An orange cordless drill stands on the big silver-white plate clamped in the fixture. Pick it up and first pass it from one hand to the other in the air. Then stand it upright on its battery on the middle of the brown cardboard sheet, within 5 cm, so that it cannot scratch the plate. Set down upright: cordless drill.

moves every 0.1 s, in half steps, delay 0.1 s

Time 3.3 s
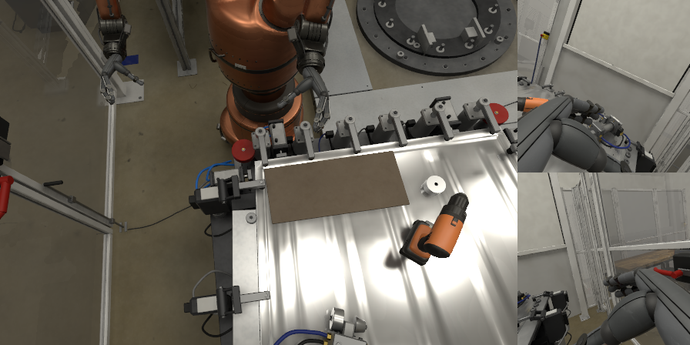C568 R396701400561539431435475428081t513490603i518589604m503590605r489590602e393628490 L515664352439526425424506564081t513510603i518411604m503411605r489410602e543596445

hold
Lt500501500i500498500
Lt500507497i500492496m500495498r500498499
Lt500514493i500486492m500490494r500492496
Lt499517489i500481487m500483488r500488493
Lt500515488i500485489m500487490r500482488
Lt500509492i500491491m500491493r500487490
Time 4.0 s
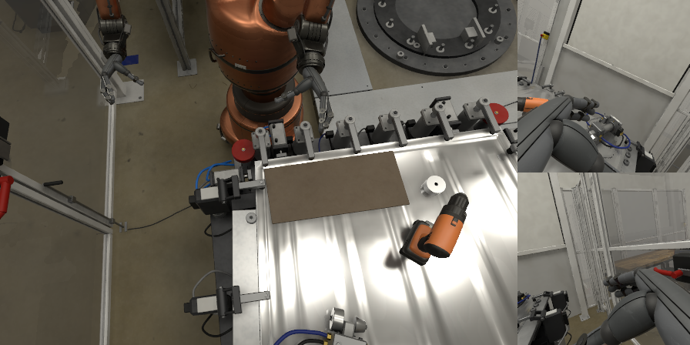C568 R396701400561539431435475428081t513490603i518589604m503590605r489590602e393628490 L515664352439526425424506564081t512525595i518396596m503398597r489401597e543596445

Lm500494495
Lt500501498m500496497r500497497
Li500499499r500498498
Rt500499500i500502500
Rt500493497i500508496m500505498r500502499
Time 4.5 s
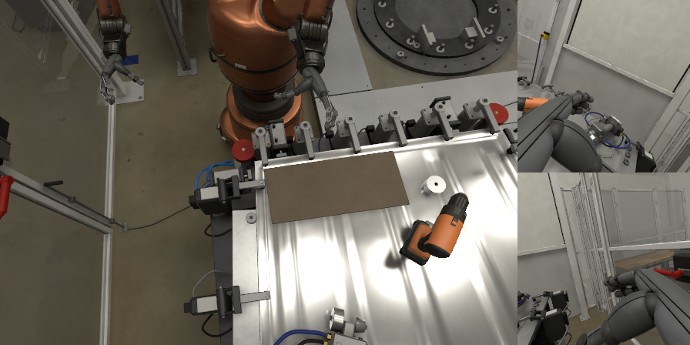C568 R396701400561539431435475428081t513490603i518589604m503590605r489590602e393628490 L515664352439526425424506564081t513531589i518390590m503390591r489389588e543596445

Rt499487493i500516491m500512493r500508496
Rt500482488i500517488m500514490r500515491
Rt499486489i500516488m500513490r500516489
Rt501491492i500508493m500511492
Ri500505495r500507494
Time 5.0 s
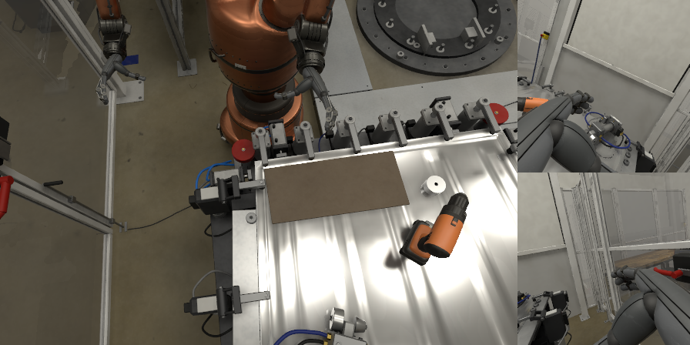C568 R396701400561539431435475428081t512473593i518607593m503605595r489605593e393628490 L515664352439526425424506564081t513531589i518390590m503390591r489389587e543596445

Rt501498497m500504497r500504496
Lt500500501i500501501m500501501r500501501
L511504496502500498500t500493507i500512509m500512509r500512509
L527510490503498495500t500490509i500506505m500505505r500506505
L547520482504496491500t500492506i500503502m500501500r500505504
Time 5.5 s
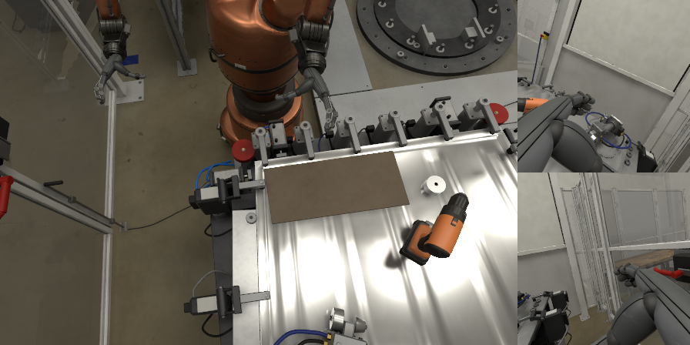C568 R395701400561539431435475428081t513469589i518610590m503611591r489611588e393628489 L517665352439527425424507564081t512528593i518396594m503395596r489394592e543596445

L564528474505494487500t500501499i500504503m500505503r500505503
L579534469507492484500t500497502i500504503m500505504
L587536465506492482500t500500499m500504503r500504503
L593540464508492480500t500498501i500502502m500502502
L594540463508492480500t500498501
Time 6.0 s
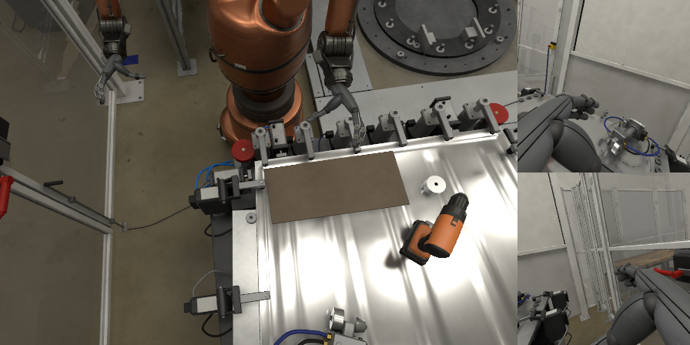C568 R396701400561539431435475428081t513469588i518610590m503611591r489611588e393628489 L537674344448539424421514560081t513522597i518401598m503400599r489401597e545599439

L594540463508492480500t500490505i500508503m500505502
L596540463508492480500t500499501i500501500m500501500
L594540463508492480500t501500500
L594540462506492480500t500503499
L592542462506490480500
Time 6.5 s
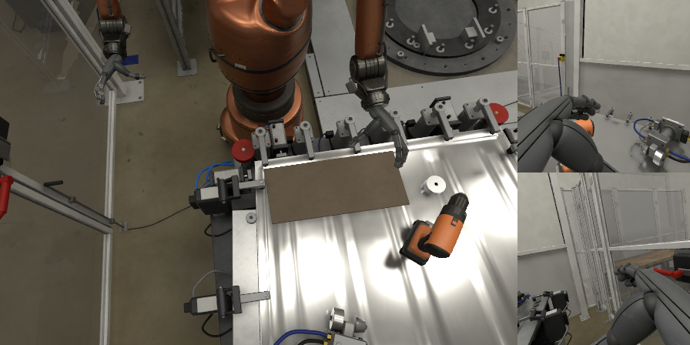C568 R396701400561539431435475428081t513469588i518610590m503611591r489611588e393628489 L563685334462553424421524556081t513519599i518403599m503402600r489401597e548606428

L594542462508490480500
L593540464508492480500
R500498502 L593540464508492480500
L593540464508490480500
L592540462506490482500
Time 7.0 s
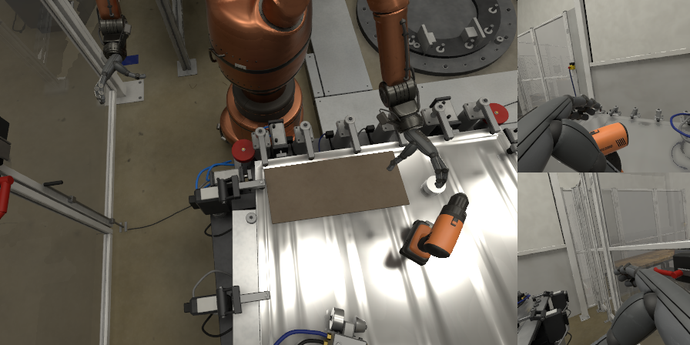C568 R396701400561539431435475428081t513469588i518610590m503611591r489611588e393628490 L588697324479564426422535553081t512519599i518402599m503402600r489401597e553619416

L587538465506492482500
L579534469506494482500
L568528473505494485500
L555524478504494489500
L543518483504494491500
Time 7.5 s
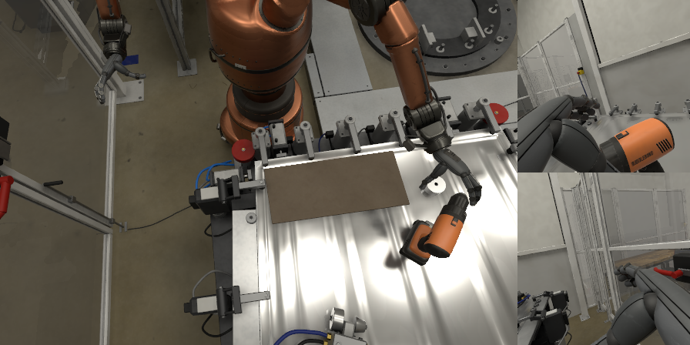C568 R396701400561539431435475428081t513469588i518610590m503611591r489611588e393628490 L610707316493571430425543550081t512519599i518402599m503402600r489401597e559635407

L532512487503496493500
L521508493501498496500
hold
hold
hold
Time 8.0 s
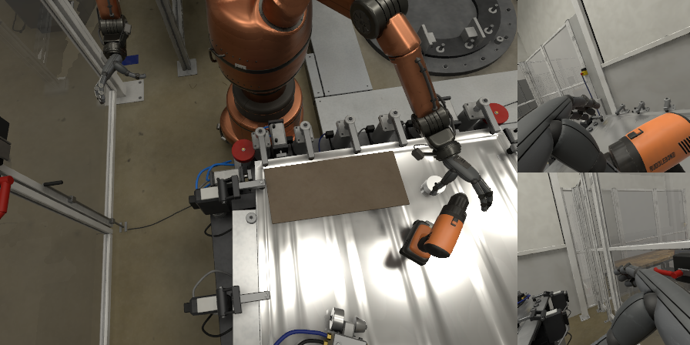C568 R396701400561539431435475428081t513469588i518610590m503611591r489611588e393628490 L616710314498572431426545550081t512519599i518402599m503402600r489401597e561642405

hold
hold
L496514491
L491532479
L491546467
L492550461500498498500
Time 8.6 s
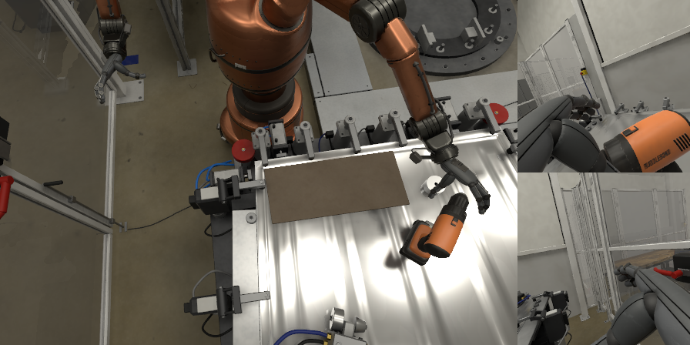C568 R396701400561539431435475428081t513469588i518610590m503611591r489611588e393628490 L615713312497572431426545550081t512519599i518402599m503402600r489401597e561646404

L494548460
L496540462
L502530471
L502522479
L500510490
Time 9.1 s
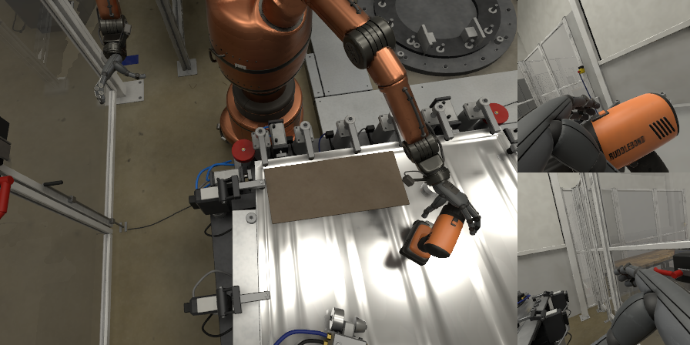C568 R396701400561539431435475428081t513469588i518610590m503611591r489611588e393628490 L614725302499572431426546549081t512519599i518402599m503402600r489401597e560663399

hold
L500498500
Lt500495503i500504503m500504503r500506503
Lt500493503
Lt500493503i500506503m500504503r500505503
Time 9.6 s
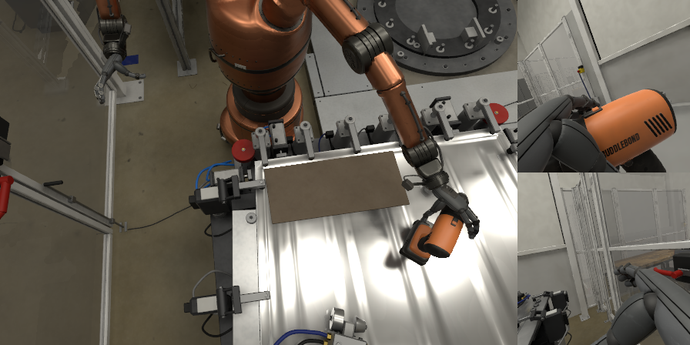C568 R396701400561539431435475428081t513469588i518610590m503611591r489611588e393628490 L614726300499572431426546549081t512519599i518403599m503402600r489402598e560666399

Lt500492504i500507504m500505503r500504503
Lt500496502i500506503m500505503r500504502
Lt500496502m500506502r500505501
Lt500497501i500504501m500506500r500506500
Lt500497501i500504501m500505500r500506500
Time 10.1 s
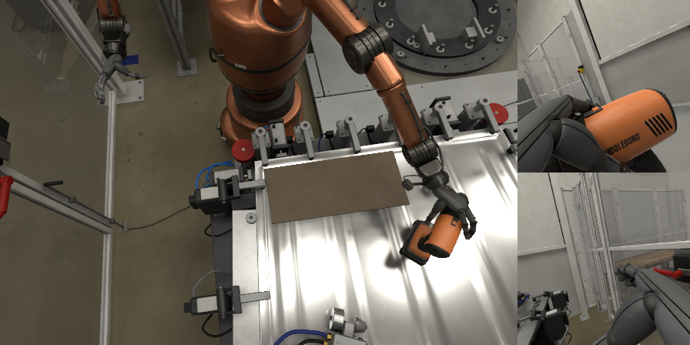C568 R396701400561539431435475428081t513469588i518610590m503611591r489611588e393628490 L614726300499572431426546549081t512510604i518411604m503410605r489410602e560666399

Lt500493501i500506501m500505500r500506500
Li500506500m500506500r500506500
Li500505500r500506500
Lt500497500i500504500m500505500r500506500
Lt500497499i500505500m500505500r500506500
Li500505500m500505500r500506500
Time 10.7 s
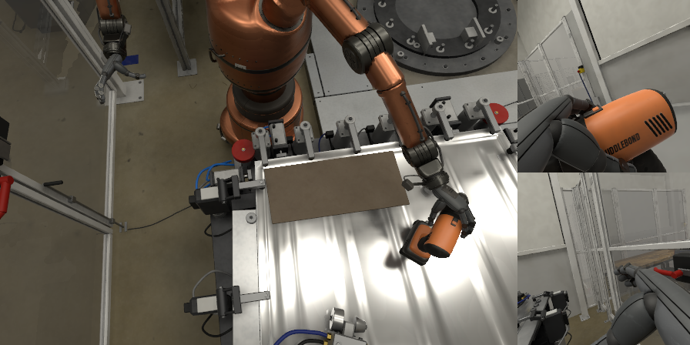C568 R396701400561539431435475428081t513469588i518610590m503611591r489611588e393628490 L614726300499572431426546549068t512501605i517421605m503420605r490422602e560666399

Lt500497500i500501500m500505500r500506500
Lt500495500i500499500m500505500r500505500
Lt500494500m500505500r500505500
Lt500498500m500505500r500505500
Li500501500m500501500r500500501
Lt501484500i500510501m500504500
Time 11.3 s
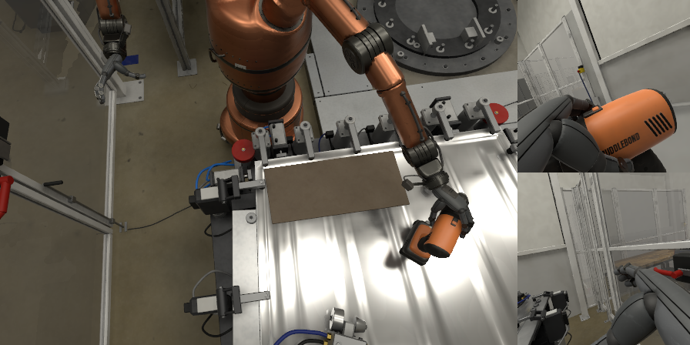C568 R396701400561539431435475428081t513469588i518610590m503611591r489611588e393628490 L614726300499572431426546549059t512497604i517422605m503428605r490431602e560666399

Lt502468495i500518500m500508499r500501500
Lt503458490i500523498m500512498r500504499
Li500523498
Lt503459488i499525497m500513497r500506499
Lt503459489
hold
L500494502i500523498
L500486502
L500472502
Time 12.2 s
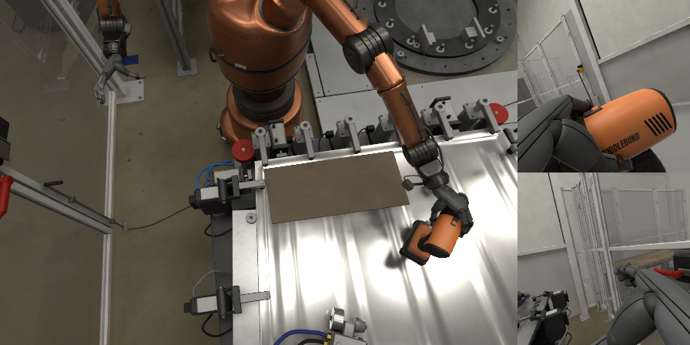C568 R396701400561539431435475428081t513469588i518610590m503611591r489611588e393628490 L614726300498572431426545549054t512494605i517425605m503429605r489432602e560666399

L500452500m501512498r501503500
L498432500
L497420505
L497424507t509458489i500521498r500505500
L499442506
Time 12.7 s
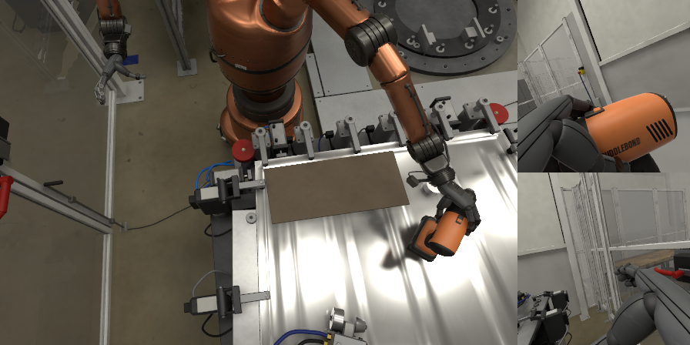C568 R396701400561539431435475428081t513469588i518610590m503611591r489611588e393628490 L614717300499572431426545549054t509495604i517426605m503430605r490432602e560657400

L501460504
L499474504r500501500
L499482504
hold
hold
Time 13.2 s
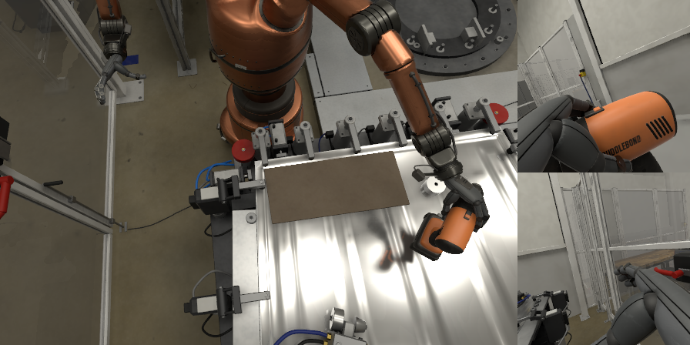C568 R396701400561539431435475428081t513469588i518610590m503611591r489611588e393628490 L614709300499572431426546549054t511495605i517426605m503430605r489432602e559651401

Lt507458488r500503500
hold
L499488506
L497484507
hold
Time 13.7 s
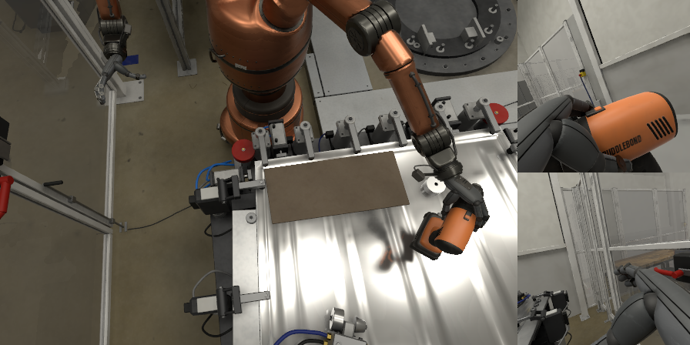C568 R396701400561539431435475428081t513469588i518610590m503611591r489611588e393628490 L614709300499572431426546549054t511495604i516427605m503430605r489433603e559651401

Lt507458489r500501500
hold
hold
Rt500503504i500493506m500493506r500493506 L486486513498504502500
R500498502t500511509i500488509m500488509r500488509 L470480523498510502500
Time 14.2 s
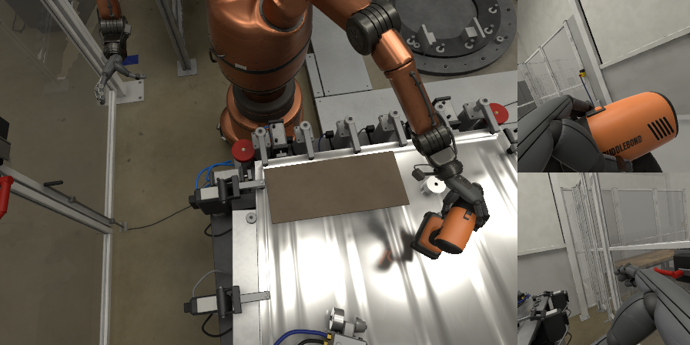C568 R396701400561539431435475428081t513469588i518610590m503611591r489611588e393628490 L614709300499572431426546549054t511495604i516427605m504430605r489433603e559651401

R516496497498498502500t500508508i500498501m500499500r500495505 L454474532500516500500
R535494491499494504500t500512507i500494502m500497500r500497503 L440472537500520500500
R559490481499492506500t500500501i500496503m500496503r500497502 L428470544498524502500
R576486474498490509500t499500500i500498502m500496503 L417470550498528502500e492434528
R591484468498486509500t500498499i500499502m500497503 L410470556498532502500
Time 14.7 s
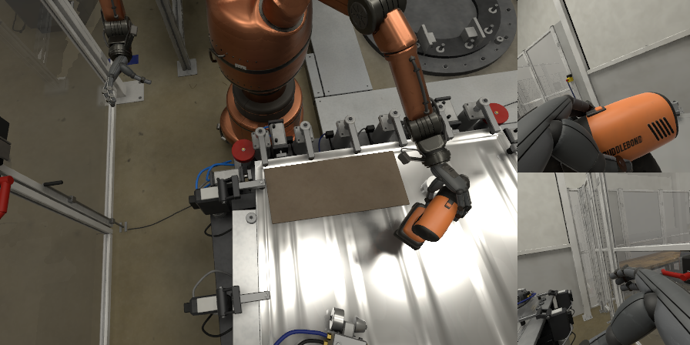C568 R403700397562541433438473426081t513481598i518601596m503603596r489602595e395627487 L601705308488572432433545559054t511495604i516427605m504430605r489432603e559637406

R597484465498486511500t500501501i500498502m500498502 L406474559501534504500
R601482464498486511500t500509503i500493503m500496501 L406476559501532504500
R603482464498486511500t500500499i500498501m500499501 L406480559500532502500
R603484464498484511500t500499500e546490457 L404482557498534502500
R603482464496484511500t501497499 L406486557498534502500
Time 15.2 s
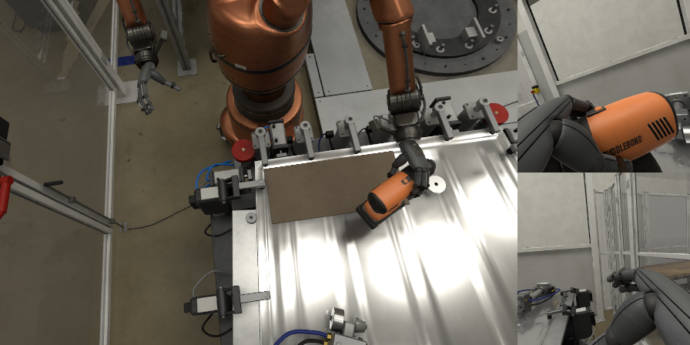C568 R430696387566546441451466420081t513484599i518595600m503598600r489599597e404624479 L576700322468572438452544576054t511495604i516427605m504430605r489432603e556623414

R603482464496486511500 L406490557500534502500
R603482464498486511500t500500499 L404492557501534504500
R603480464498486511500t499500500 L402492558501534504500
R603482464498486511500 L406492557498532502500t508457489i502520498m499510498r499501500
R603482464498486511500e560498467 L406494557498532502500
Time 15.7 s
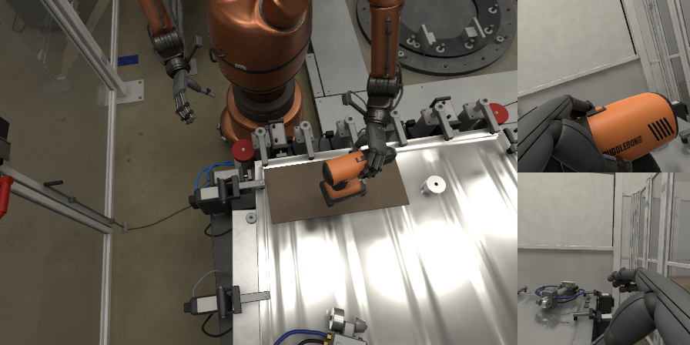C568 R458692377569551449467460415081t513481598i518598599m503599600r489599597e417623469 L550699336450571450476544587054t511495604i516427605m504430605r489432603e554616420

R599482465498486511500e561500469 L409494554501532504500
R593482468498486511500e555504472 L413492551501532504500
R582484472498488509500e548506475 L424492545500528502500
R569486477497492507500 L437494538500522502500
R555490482497494505500 L447494532500518502500
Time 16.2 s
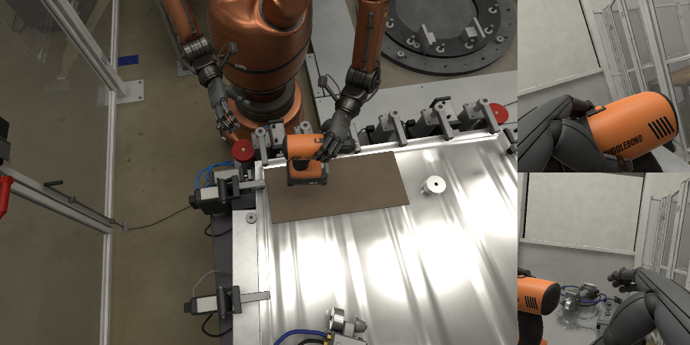C568 R483689368570557457482456412081t512481599i518598599m503599600r489599597e432623461 L526699349437570466500544590054t512495605i517427605m503431605r488433603e551612422

R542492487499494504500 L462492524500514502500
R529494492499496504500 L476492520500510500500
R516494497498498502500 L486492513
hold
L500492502500500502500
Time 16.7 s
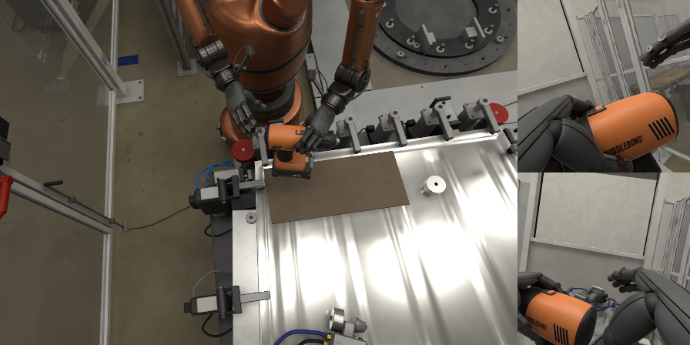C568 R494687364570559460488455412081t512481599i518598599m503599600r489599597e438625458 L516700355434570473510544589054t512495604i517427605m502431605r488433603e550612422

R498498502
hold
hold
hold
R499496504
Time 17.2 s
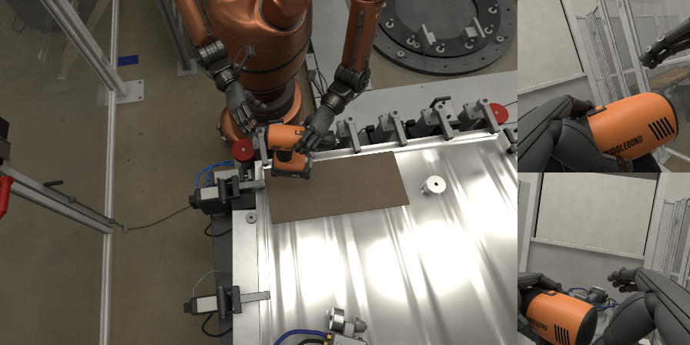C568 R494687364570559460488455412081t512481599i518598599m503599600r489599597e438625458 L516700354433570474510544589054t512495604i517427605m502431605r488433603e550612421

R499496506 L503494503
hold
hold
L501492504
hold
R504504501
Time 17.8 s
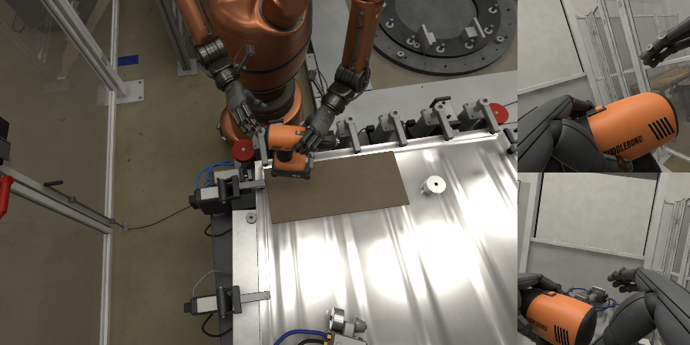C568 R494687365570559460488455412081t512481599i518598599m503599600r489599597e438624458 L516700354433570474510544589054t512495604i517427605m502431605r488433603e550612421

R512514497500500498500
R523526491
R532536487
R537538484
R537536484
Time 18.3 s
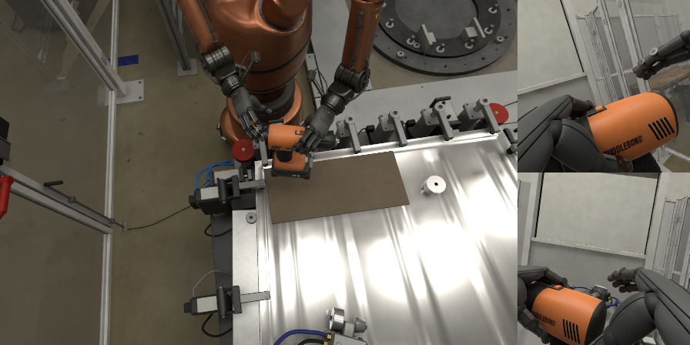C568 R498692362570559460488455412081t512481599i518598599m503599600r489599597e441629455 L516700355433570474510544589054t512495604i517427605m502431605r488433603e550612421

R535530484500500498500
R532526485
R526520488
R521514491
R513508495
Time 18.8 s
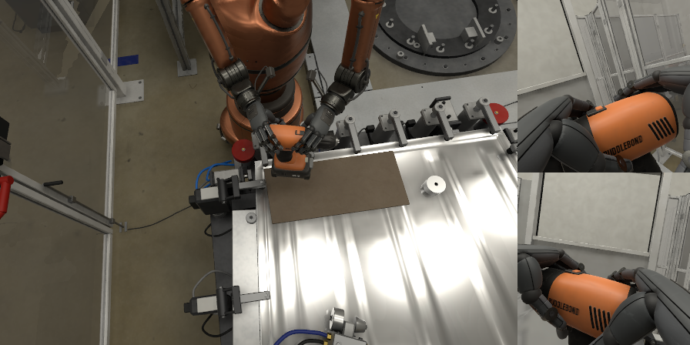C568 R507701358571558460488455412081t512481599i518598599m503599600r489599597e448638449 L516700354433570474510543589054t512495604i517427605m502431605r488433603e550612421

hold
hold
Rt500504502i500495503m500495503r500495503
hold
Ri500495503m500495503
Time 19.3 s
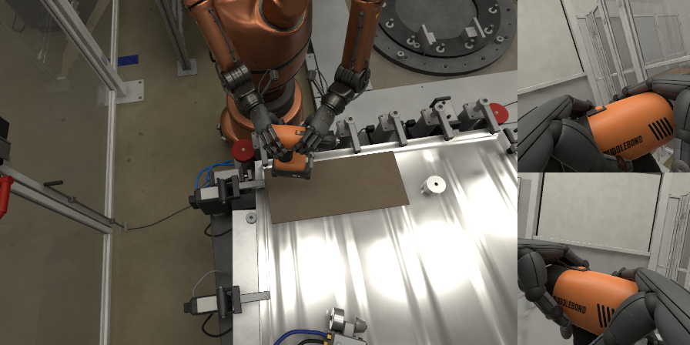C568 R509702357571558460487455412081t512481599i518597600m503598601r489598597e450640448 L516700354433570474510543590054t512495604i517427605m502431605r488433603e550612421

Ri500495503m500495503r500496503
Rt501502501i500495502m500495502r500501500
Ri500500499m500494502
Rt500504502i500501499m500494501
Rt500504502r500501499
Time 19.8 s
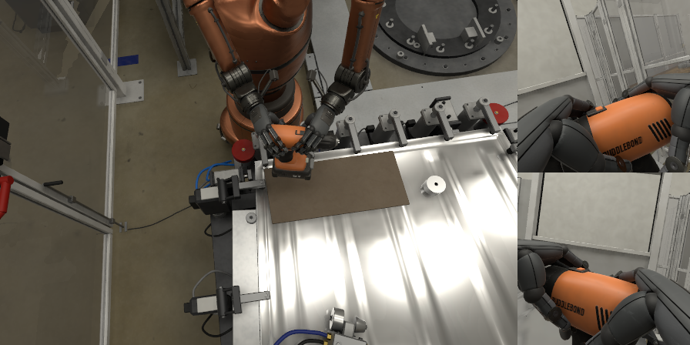C568 R509702357571558460487455412081t513486601i518590603m503590605r489595600e450639448 L516700355433570474510543589054t511495604i517427605m502431605r488432603e550612421

Rt500504502i500502499m500502500
Rt500504502
hold
Rt500503501i500501500
Rt500503501i500502500
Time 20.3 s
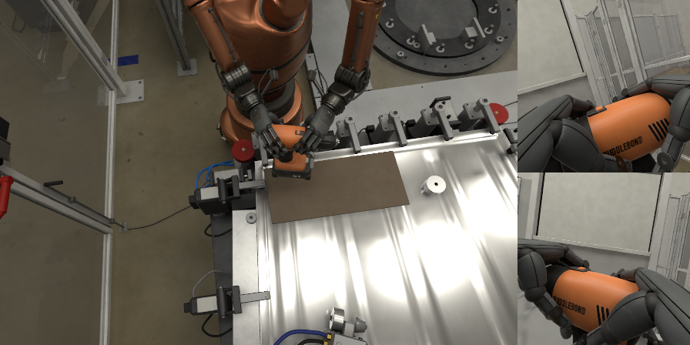C568 R509702357571558460487455412081t513491604i518593601m503590605r489596599e450639448 L516700355433570474510544589054t511495604i517427605m502431605r488432603e550612421

hold
Rt500506501
Rt500505500i500499500
hold
Rt500503500
Rt499504500
hold
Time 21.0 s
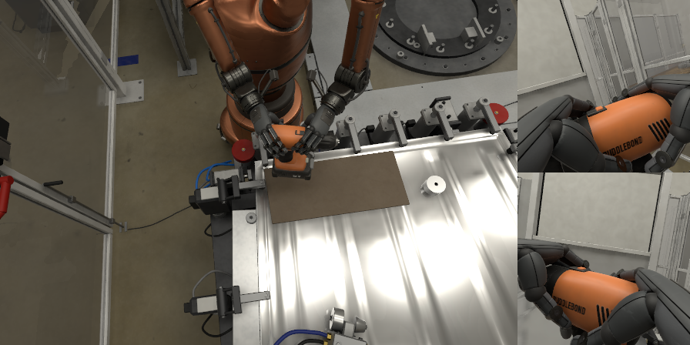C568 R509702357571558460487455412081t513499605i518595601m503590605r489596599e450639448 L516700355433570474510544589054t511495604i517427605m502431605r488432603e550612421

Rt500503500
Rt500503500
hold
Rt500502500
Rt500502500
hold
Rt500502500
Rt500502500i500496501m500498500r500499500
Rt500504500i500495502m500497501
Rt500505499i500495502m500496500
Ri500496502m500496500
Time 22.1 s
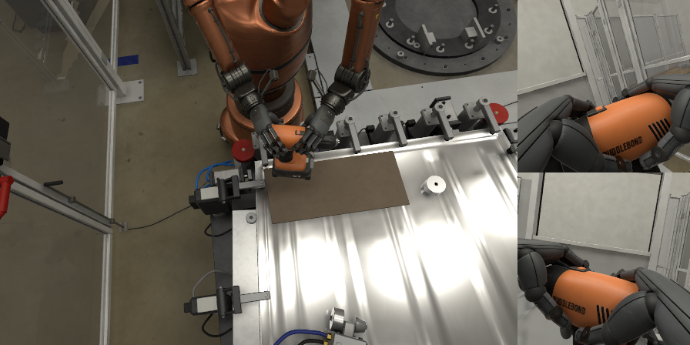C568 R509702357571558460487455412071t513507605i518591602m503589605r489595599e450639448 L516700355433570474510544589054t511495604i517427605m502431605r488432603e550612421

Rt500509499i500494503m500494500
Rt500512499i500492503m500493500
Rt501514499i499490503m500494500
Rt501516498i499488503m500497500
Rt501518498
Rt501519498
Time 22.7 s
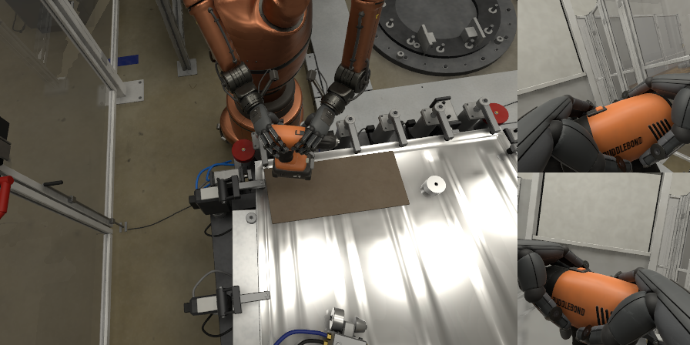C568 R509702357571558460487455412063t513508604i518586605m503580605r489595599e450639449 L516700355433570474510544589054t511495604i517427605m502431605r488432603e550612421

Rt502520497m500499500 L498496502t507467494i500515499m501507498r501501500
Lt503488500i500505500m500503500
Rt502522496i499492502m500498500r500499500 Lt500501500i500499500m500499500r500499500
Rt503523496i500491502 Lt500503500i500497500m500497500r499496500
L501494504500500500500t501503500i501494500m500494500r499494500
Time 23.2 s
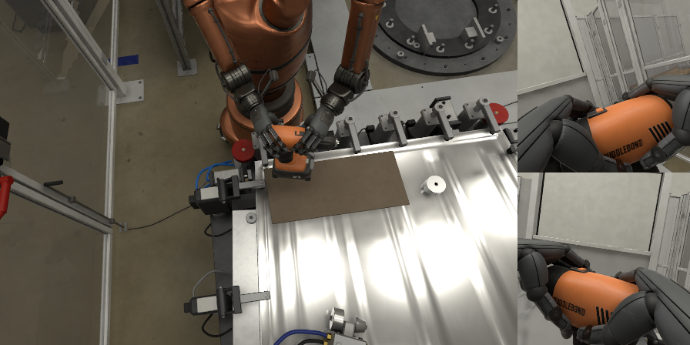C568 R509703357571559460488455411061t512509604i517586605m503579605r489594599e450640448 L516700354433569473510544589059t509500604i516427605m502430605r489432603e550612421

Rt504525496i500490503 Lt504511499i501485499m500483500r500483500
Rt507526495m500498500 Lt505520494i501475492m501475496r500478497
Rt509528494i500490502m500496500 Lt503517494i501483493m501480495r502482497
Rt511530494i500488502 Lt501508496i500494496r501487495
Rt511532493m501495500 Lt500500499
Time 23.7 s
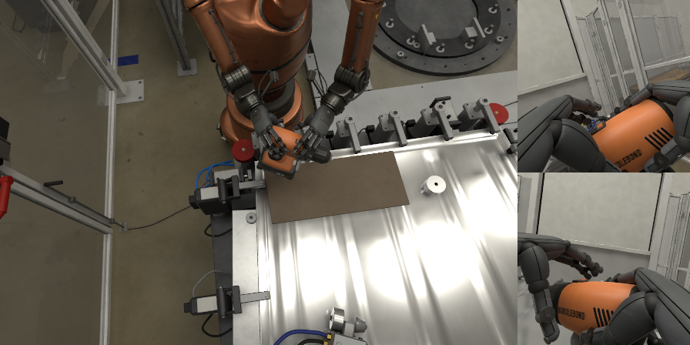C568 R509703357571559460488455412062t508508604i517585606m502581605r489594599e450640448 L516700354433569473510544589081t513519599i517405602m503404602r489408600e550612421

R498490502500500500500 Lr500496498
Rt509533492i499489502m501494500 Lr500499500
Rt509534491i499488502m501493500r500499501 L501496504m500500501
L510488508i501497498
Rt509536490i499487502 L521476512
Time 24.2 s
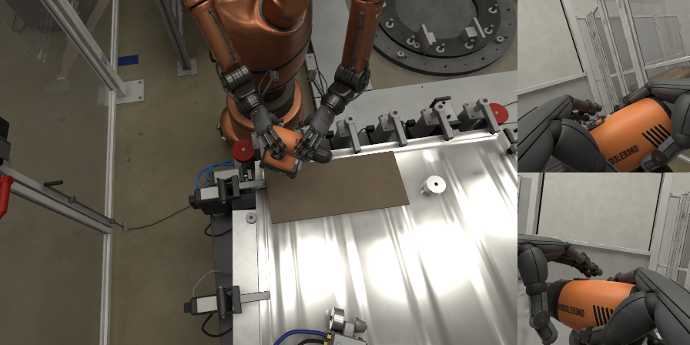C568 R509703357570559460488455411061t511509604i517584605m502581605r489594599e450640448 L516699355433569474510544589081t513518599i517407602m503403601r489403598e550612421

Rt509537490i500486503m501492500r500498501 L532464516i501497498
L541458518i500497498
Rt509539488i500485502r500497501 L543454519
R501492504t509541487i499483502 L541454520
R513494501500504500500 L539458518i500497497
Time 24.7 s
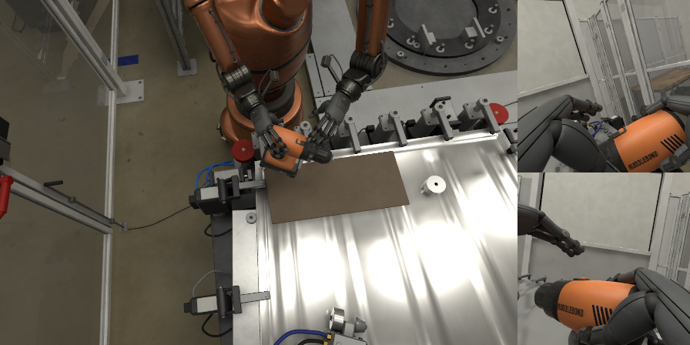C568 R509703357570559460488455412061t511509605i517584606m502580605r489591601e450640448 L526690358433569473510544589081t513518599i518407603m503403602r489403598e551606429

R530498498500508500500t509542486m501491500r500491502 L532466516
R548500494500512500500i499484503 L525474511
R561502491498514500500t509543485i499483503m502490500 L518482508
R575508488498516500500e595520504 L508488507
R581514487500518500500
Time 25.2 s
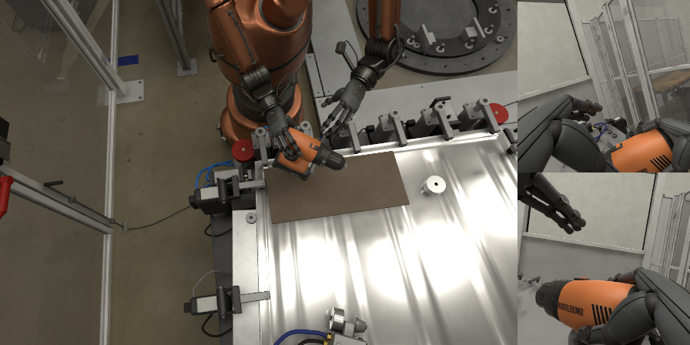C568 R521705354566559454480455413061t512509605i516585605m501580606r489583603e461642448 L533683361433569473510544589081t513518599i517407603m503403602r489403598e551602436

R579518487500516500500t508542486
R571520489500512500500
R558520492500508502500 L498498502
R543516493
R530510496498504500500 Li500497498
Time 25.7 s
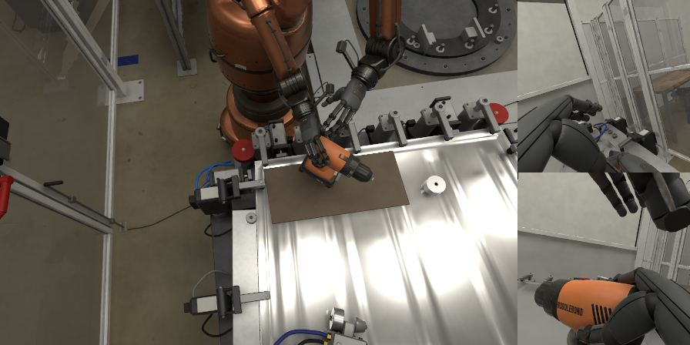C568 R540712351561560448471455415061t513509605i516585605m501580606r489582603e484654450 L533682361433569474510544589081t513518599i517407603m503403602r489403598e551602437

R520506498r499500500 Li500497498
R510498500 Li500497498
hold
hold
R499494506493500497500
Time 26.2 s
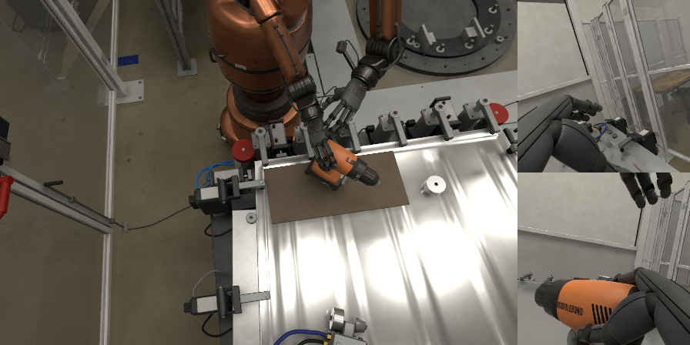C568 R544715350560560446470455416061t513509605i516585605m501580606r488582603e489661451 L533682361433569474510544589081t513518599i517407603m503403602r489403598e551602437

R503498512489500494500
R507504515484498493500t506543486i500482503
R508506517480498492500
R506510517480498492500
R505510513482500492500
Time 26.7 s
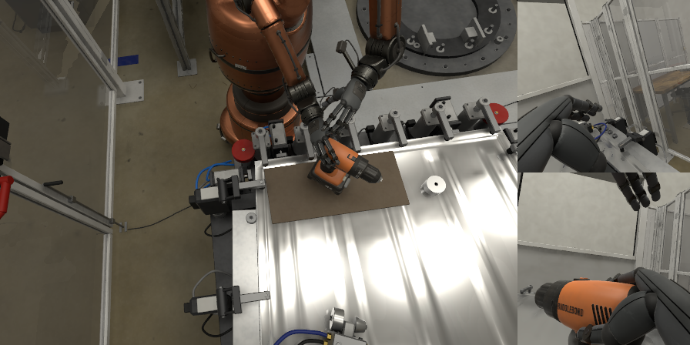C568 R546717352563549440468446422061t511509605i517585606m501580606r488583603e489665451 L533682361433569474510544589081t513518599i517407603m503403602r489403598e551602437

R504514511486500493500
R504520509489500496500 Li500497497
R502518508493500497500
R499510504
R497500503
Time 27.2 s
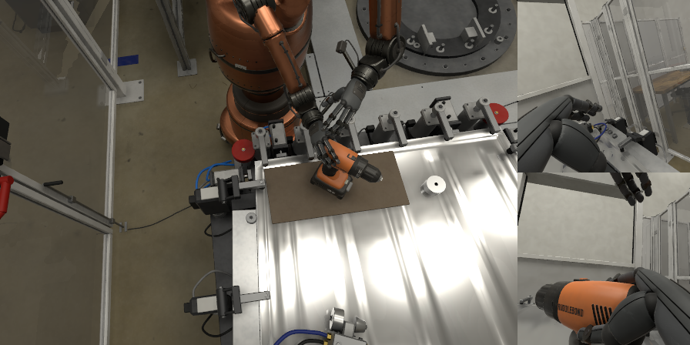C568 R547723354565541436466441427061t511509605i517585606m501580606r488583602e491675452 L533682361433569474510544589081t513518599i517407603m503403602r489403598e551602437

hold
Ri499483503m503490500
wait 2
R500498502
R500502502 Li501497498
Li501497498
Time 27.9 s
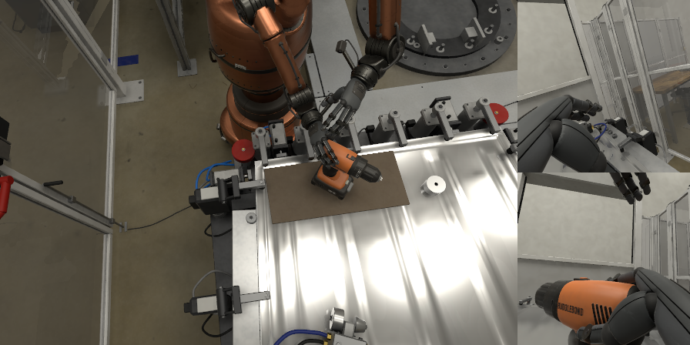C568 R547723354565541436466440427062t512509605i517586605m502580606r488583602e491676452 L533682361433569473510544589081t513518599i517407603m503403602r489403598e551602437

Li501497498
Li500497497
Ri498483503r500500499
hold
Rt504533493i499487503m502492500
Rt501511499i500495501m501497500r500500501
Rt500498500i500501500m500501500r500501501
Rt500497499i500502499m500503500r500502501
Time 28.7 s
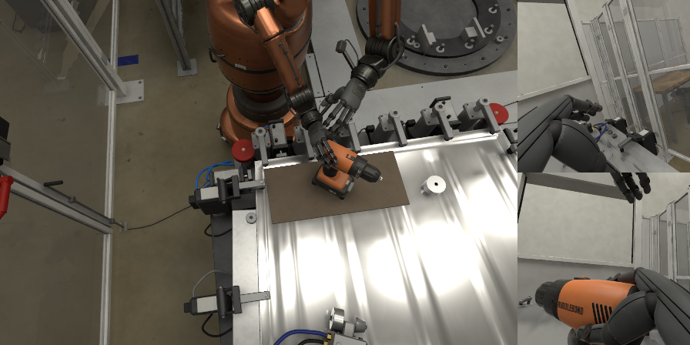C568 R547724354565541436466440427063t513508605i517588605m502581606r488583602e491676452 L533682361433569473510544589081t513518599i517407603m503403602r489403598e551602437

Rt501496499i500506497m500506500r500503500
Rt501480497i500517489m501517495r501516494
Rt501473494i501525480m501519491r501526485 Li500497498
Rt500480495i501519485m501513493r502524484 Li500497498
Rt500492496i501506495m501503498r501511492 Li500497498
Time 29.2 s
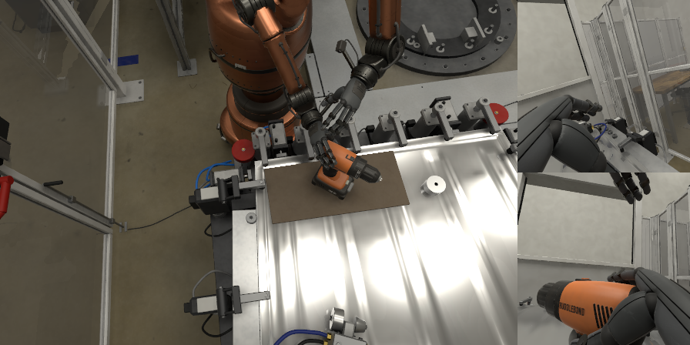C568 R547724354565541436466440427081t513490603i517602596m502596602r489599597e491676452 L533682361433569473510544589081t513518599i517407603m503403602r489403598e551602437

Ri500495505m501497502r500497502
R497498503i500490509r500490508
R488494511t499501500i500489508r500490507
R478486521t501501501i500490507r500492506
R466476534i500494504r500495504
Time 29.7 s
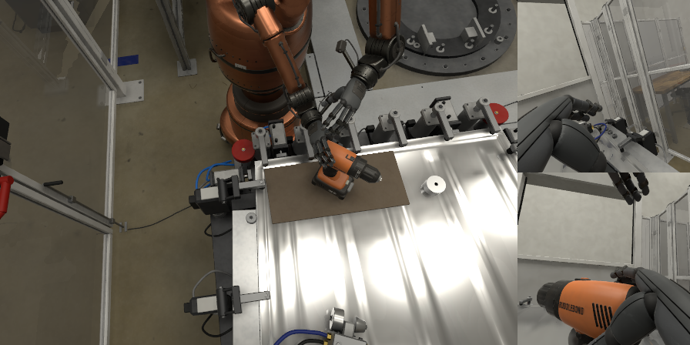C568 R546723355565541436466440427081t513481599i518602596m503597601r490602595e490674452 L533682361433569473510544589081t513518599i517407603m503403602r489403598e551602437

R458468544t501500500r500497502
R451460549 Li500497497
R448454552t499500499e481412506
R451454549t499500500e480420510
R456458544
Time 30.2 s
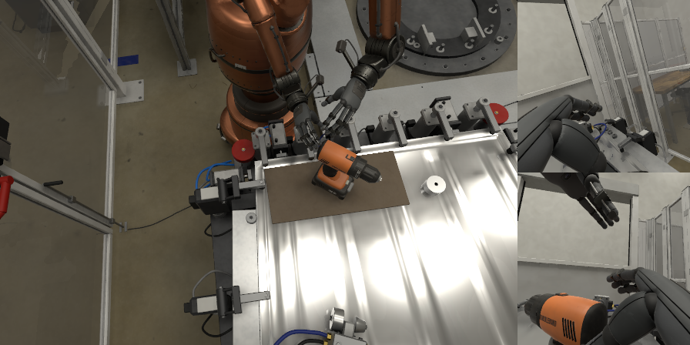C568 R535714366565541436466440427081t514482599i518596600m503597601r490597598e485653451 L533682361433569474510544589081t513518599i517407603m503403602r489403598e551602437

R463464537
R469470529
R478478523
R485484517
R491490508
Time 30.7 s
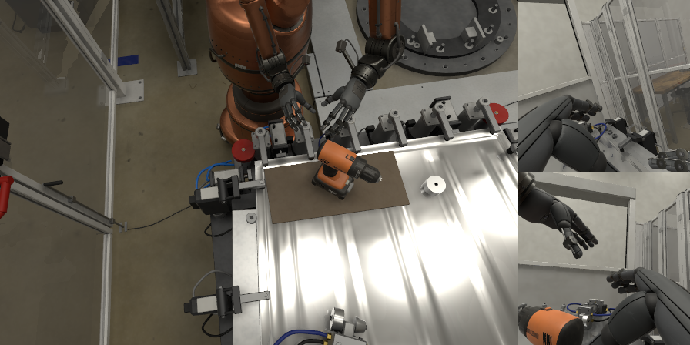C568 R525706376565541436466440427081t513483600i518596600m503597601r490597598e479639454 L533682361433569473510544589081t513518599i517407603m503403602r489403598e551602437

Li501497498
Li501497498
Li501497498
R500500502 Li500497497
hold
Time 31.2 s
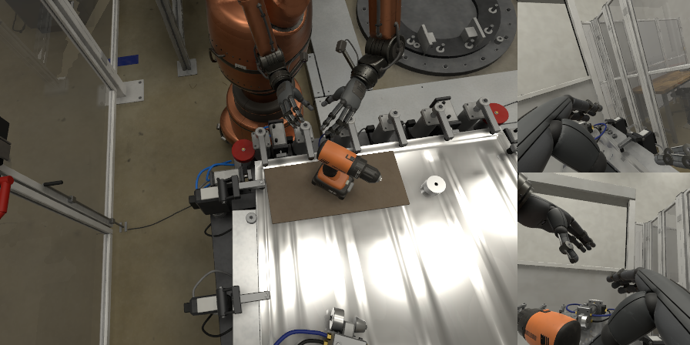C568 R524704376565541436466440427081t513483600i518596600m503597601r490597598e479637454 L533682361433569473510544589081t513518599i518407603m503403602r489403598e551602437

hold
hold
hold
hold
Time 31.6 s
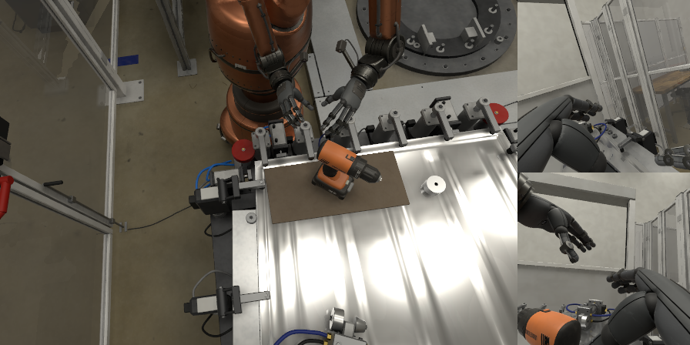C568 R524705377565541436466440427081t513483600i518596600m503597601r490597598e479637454 L533682361433569473510544589081t513518599i517407603m503403602r489403598e551602437

hold
hold
hold
hold
Li500497498
Li500497498
Li500497498
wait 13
Li500497498
Li500497498
Li500497498
done
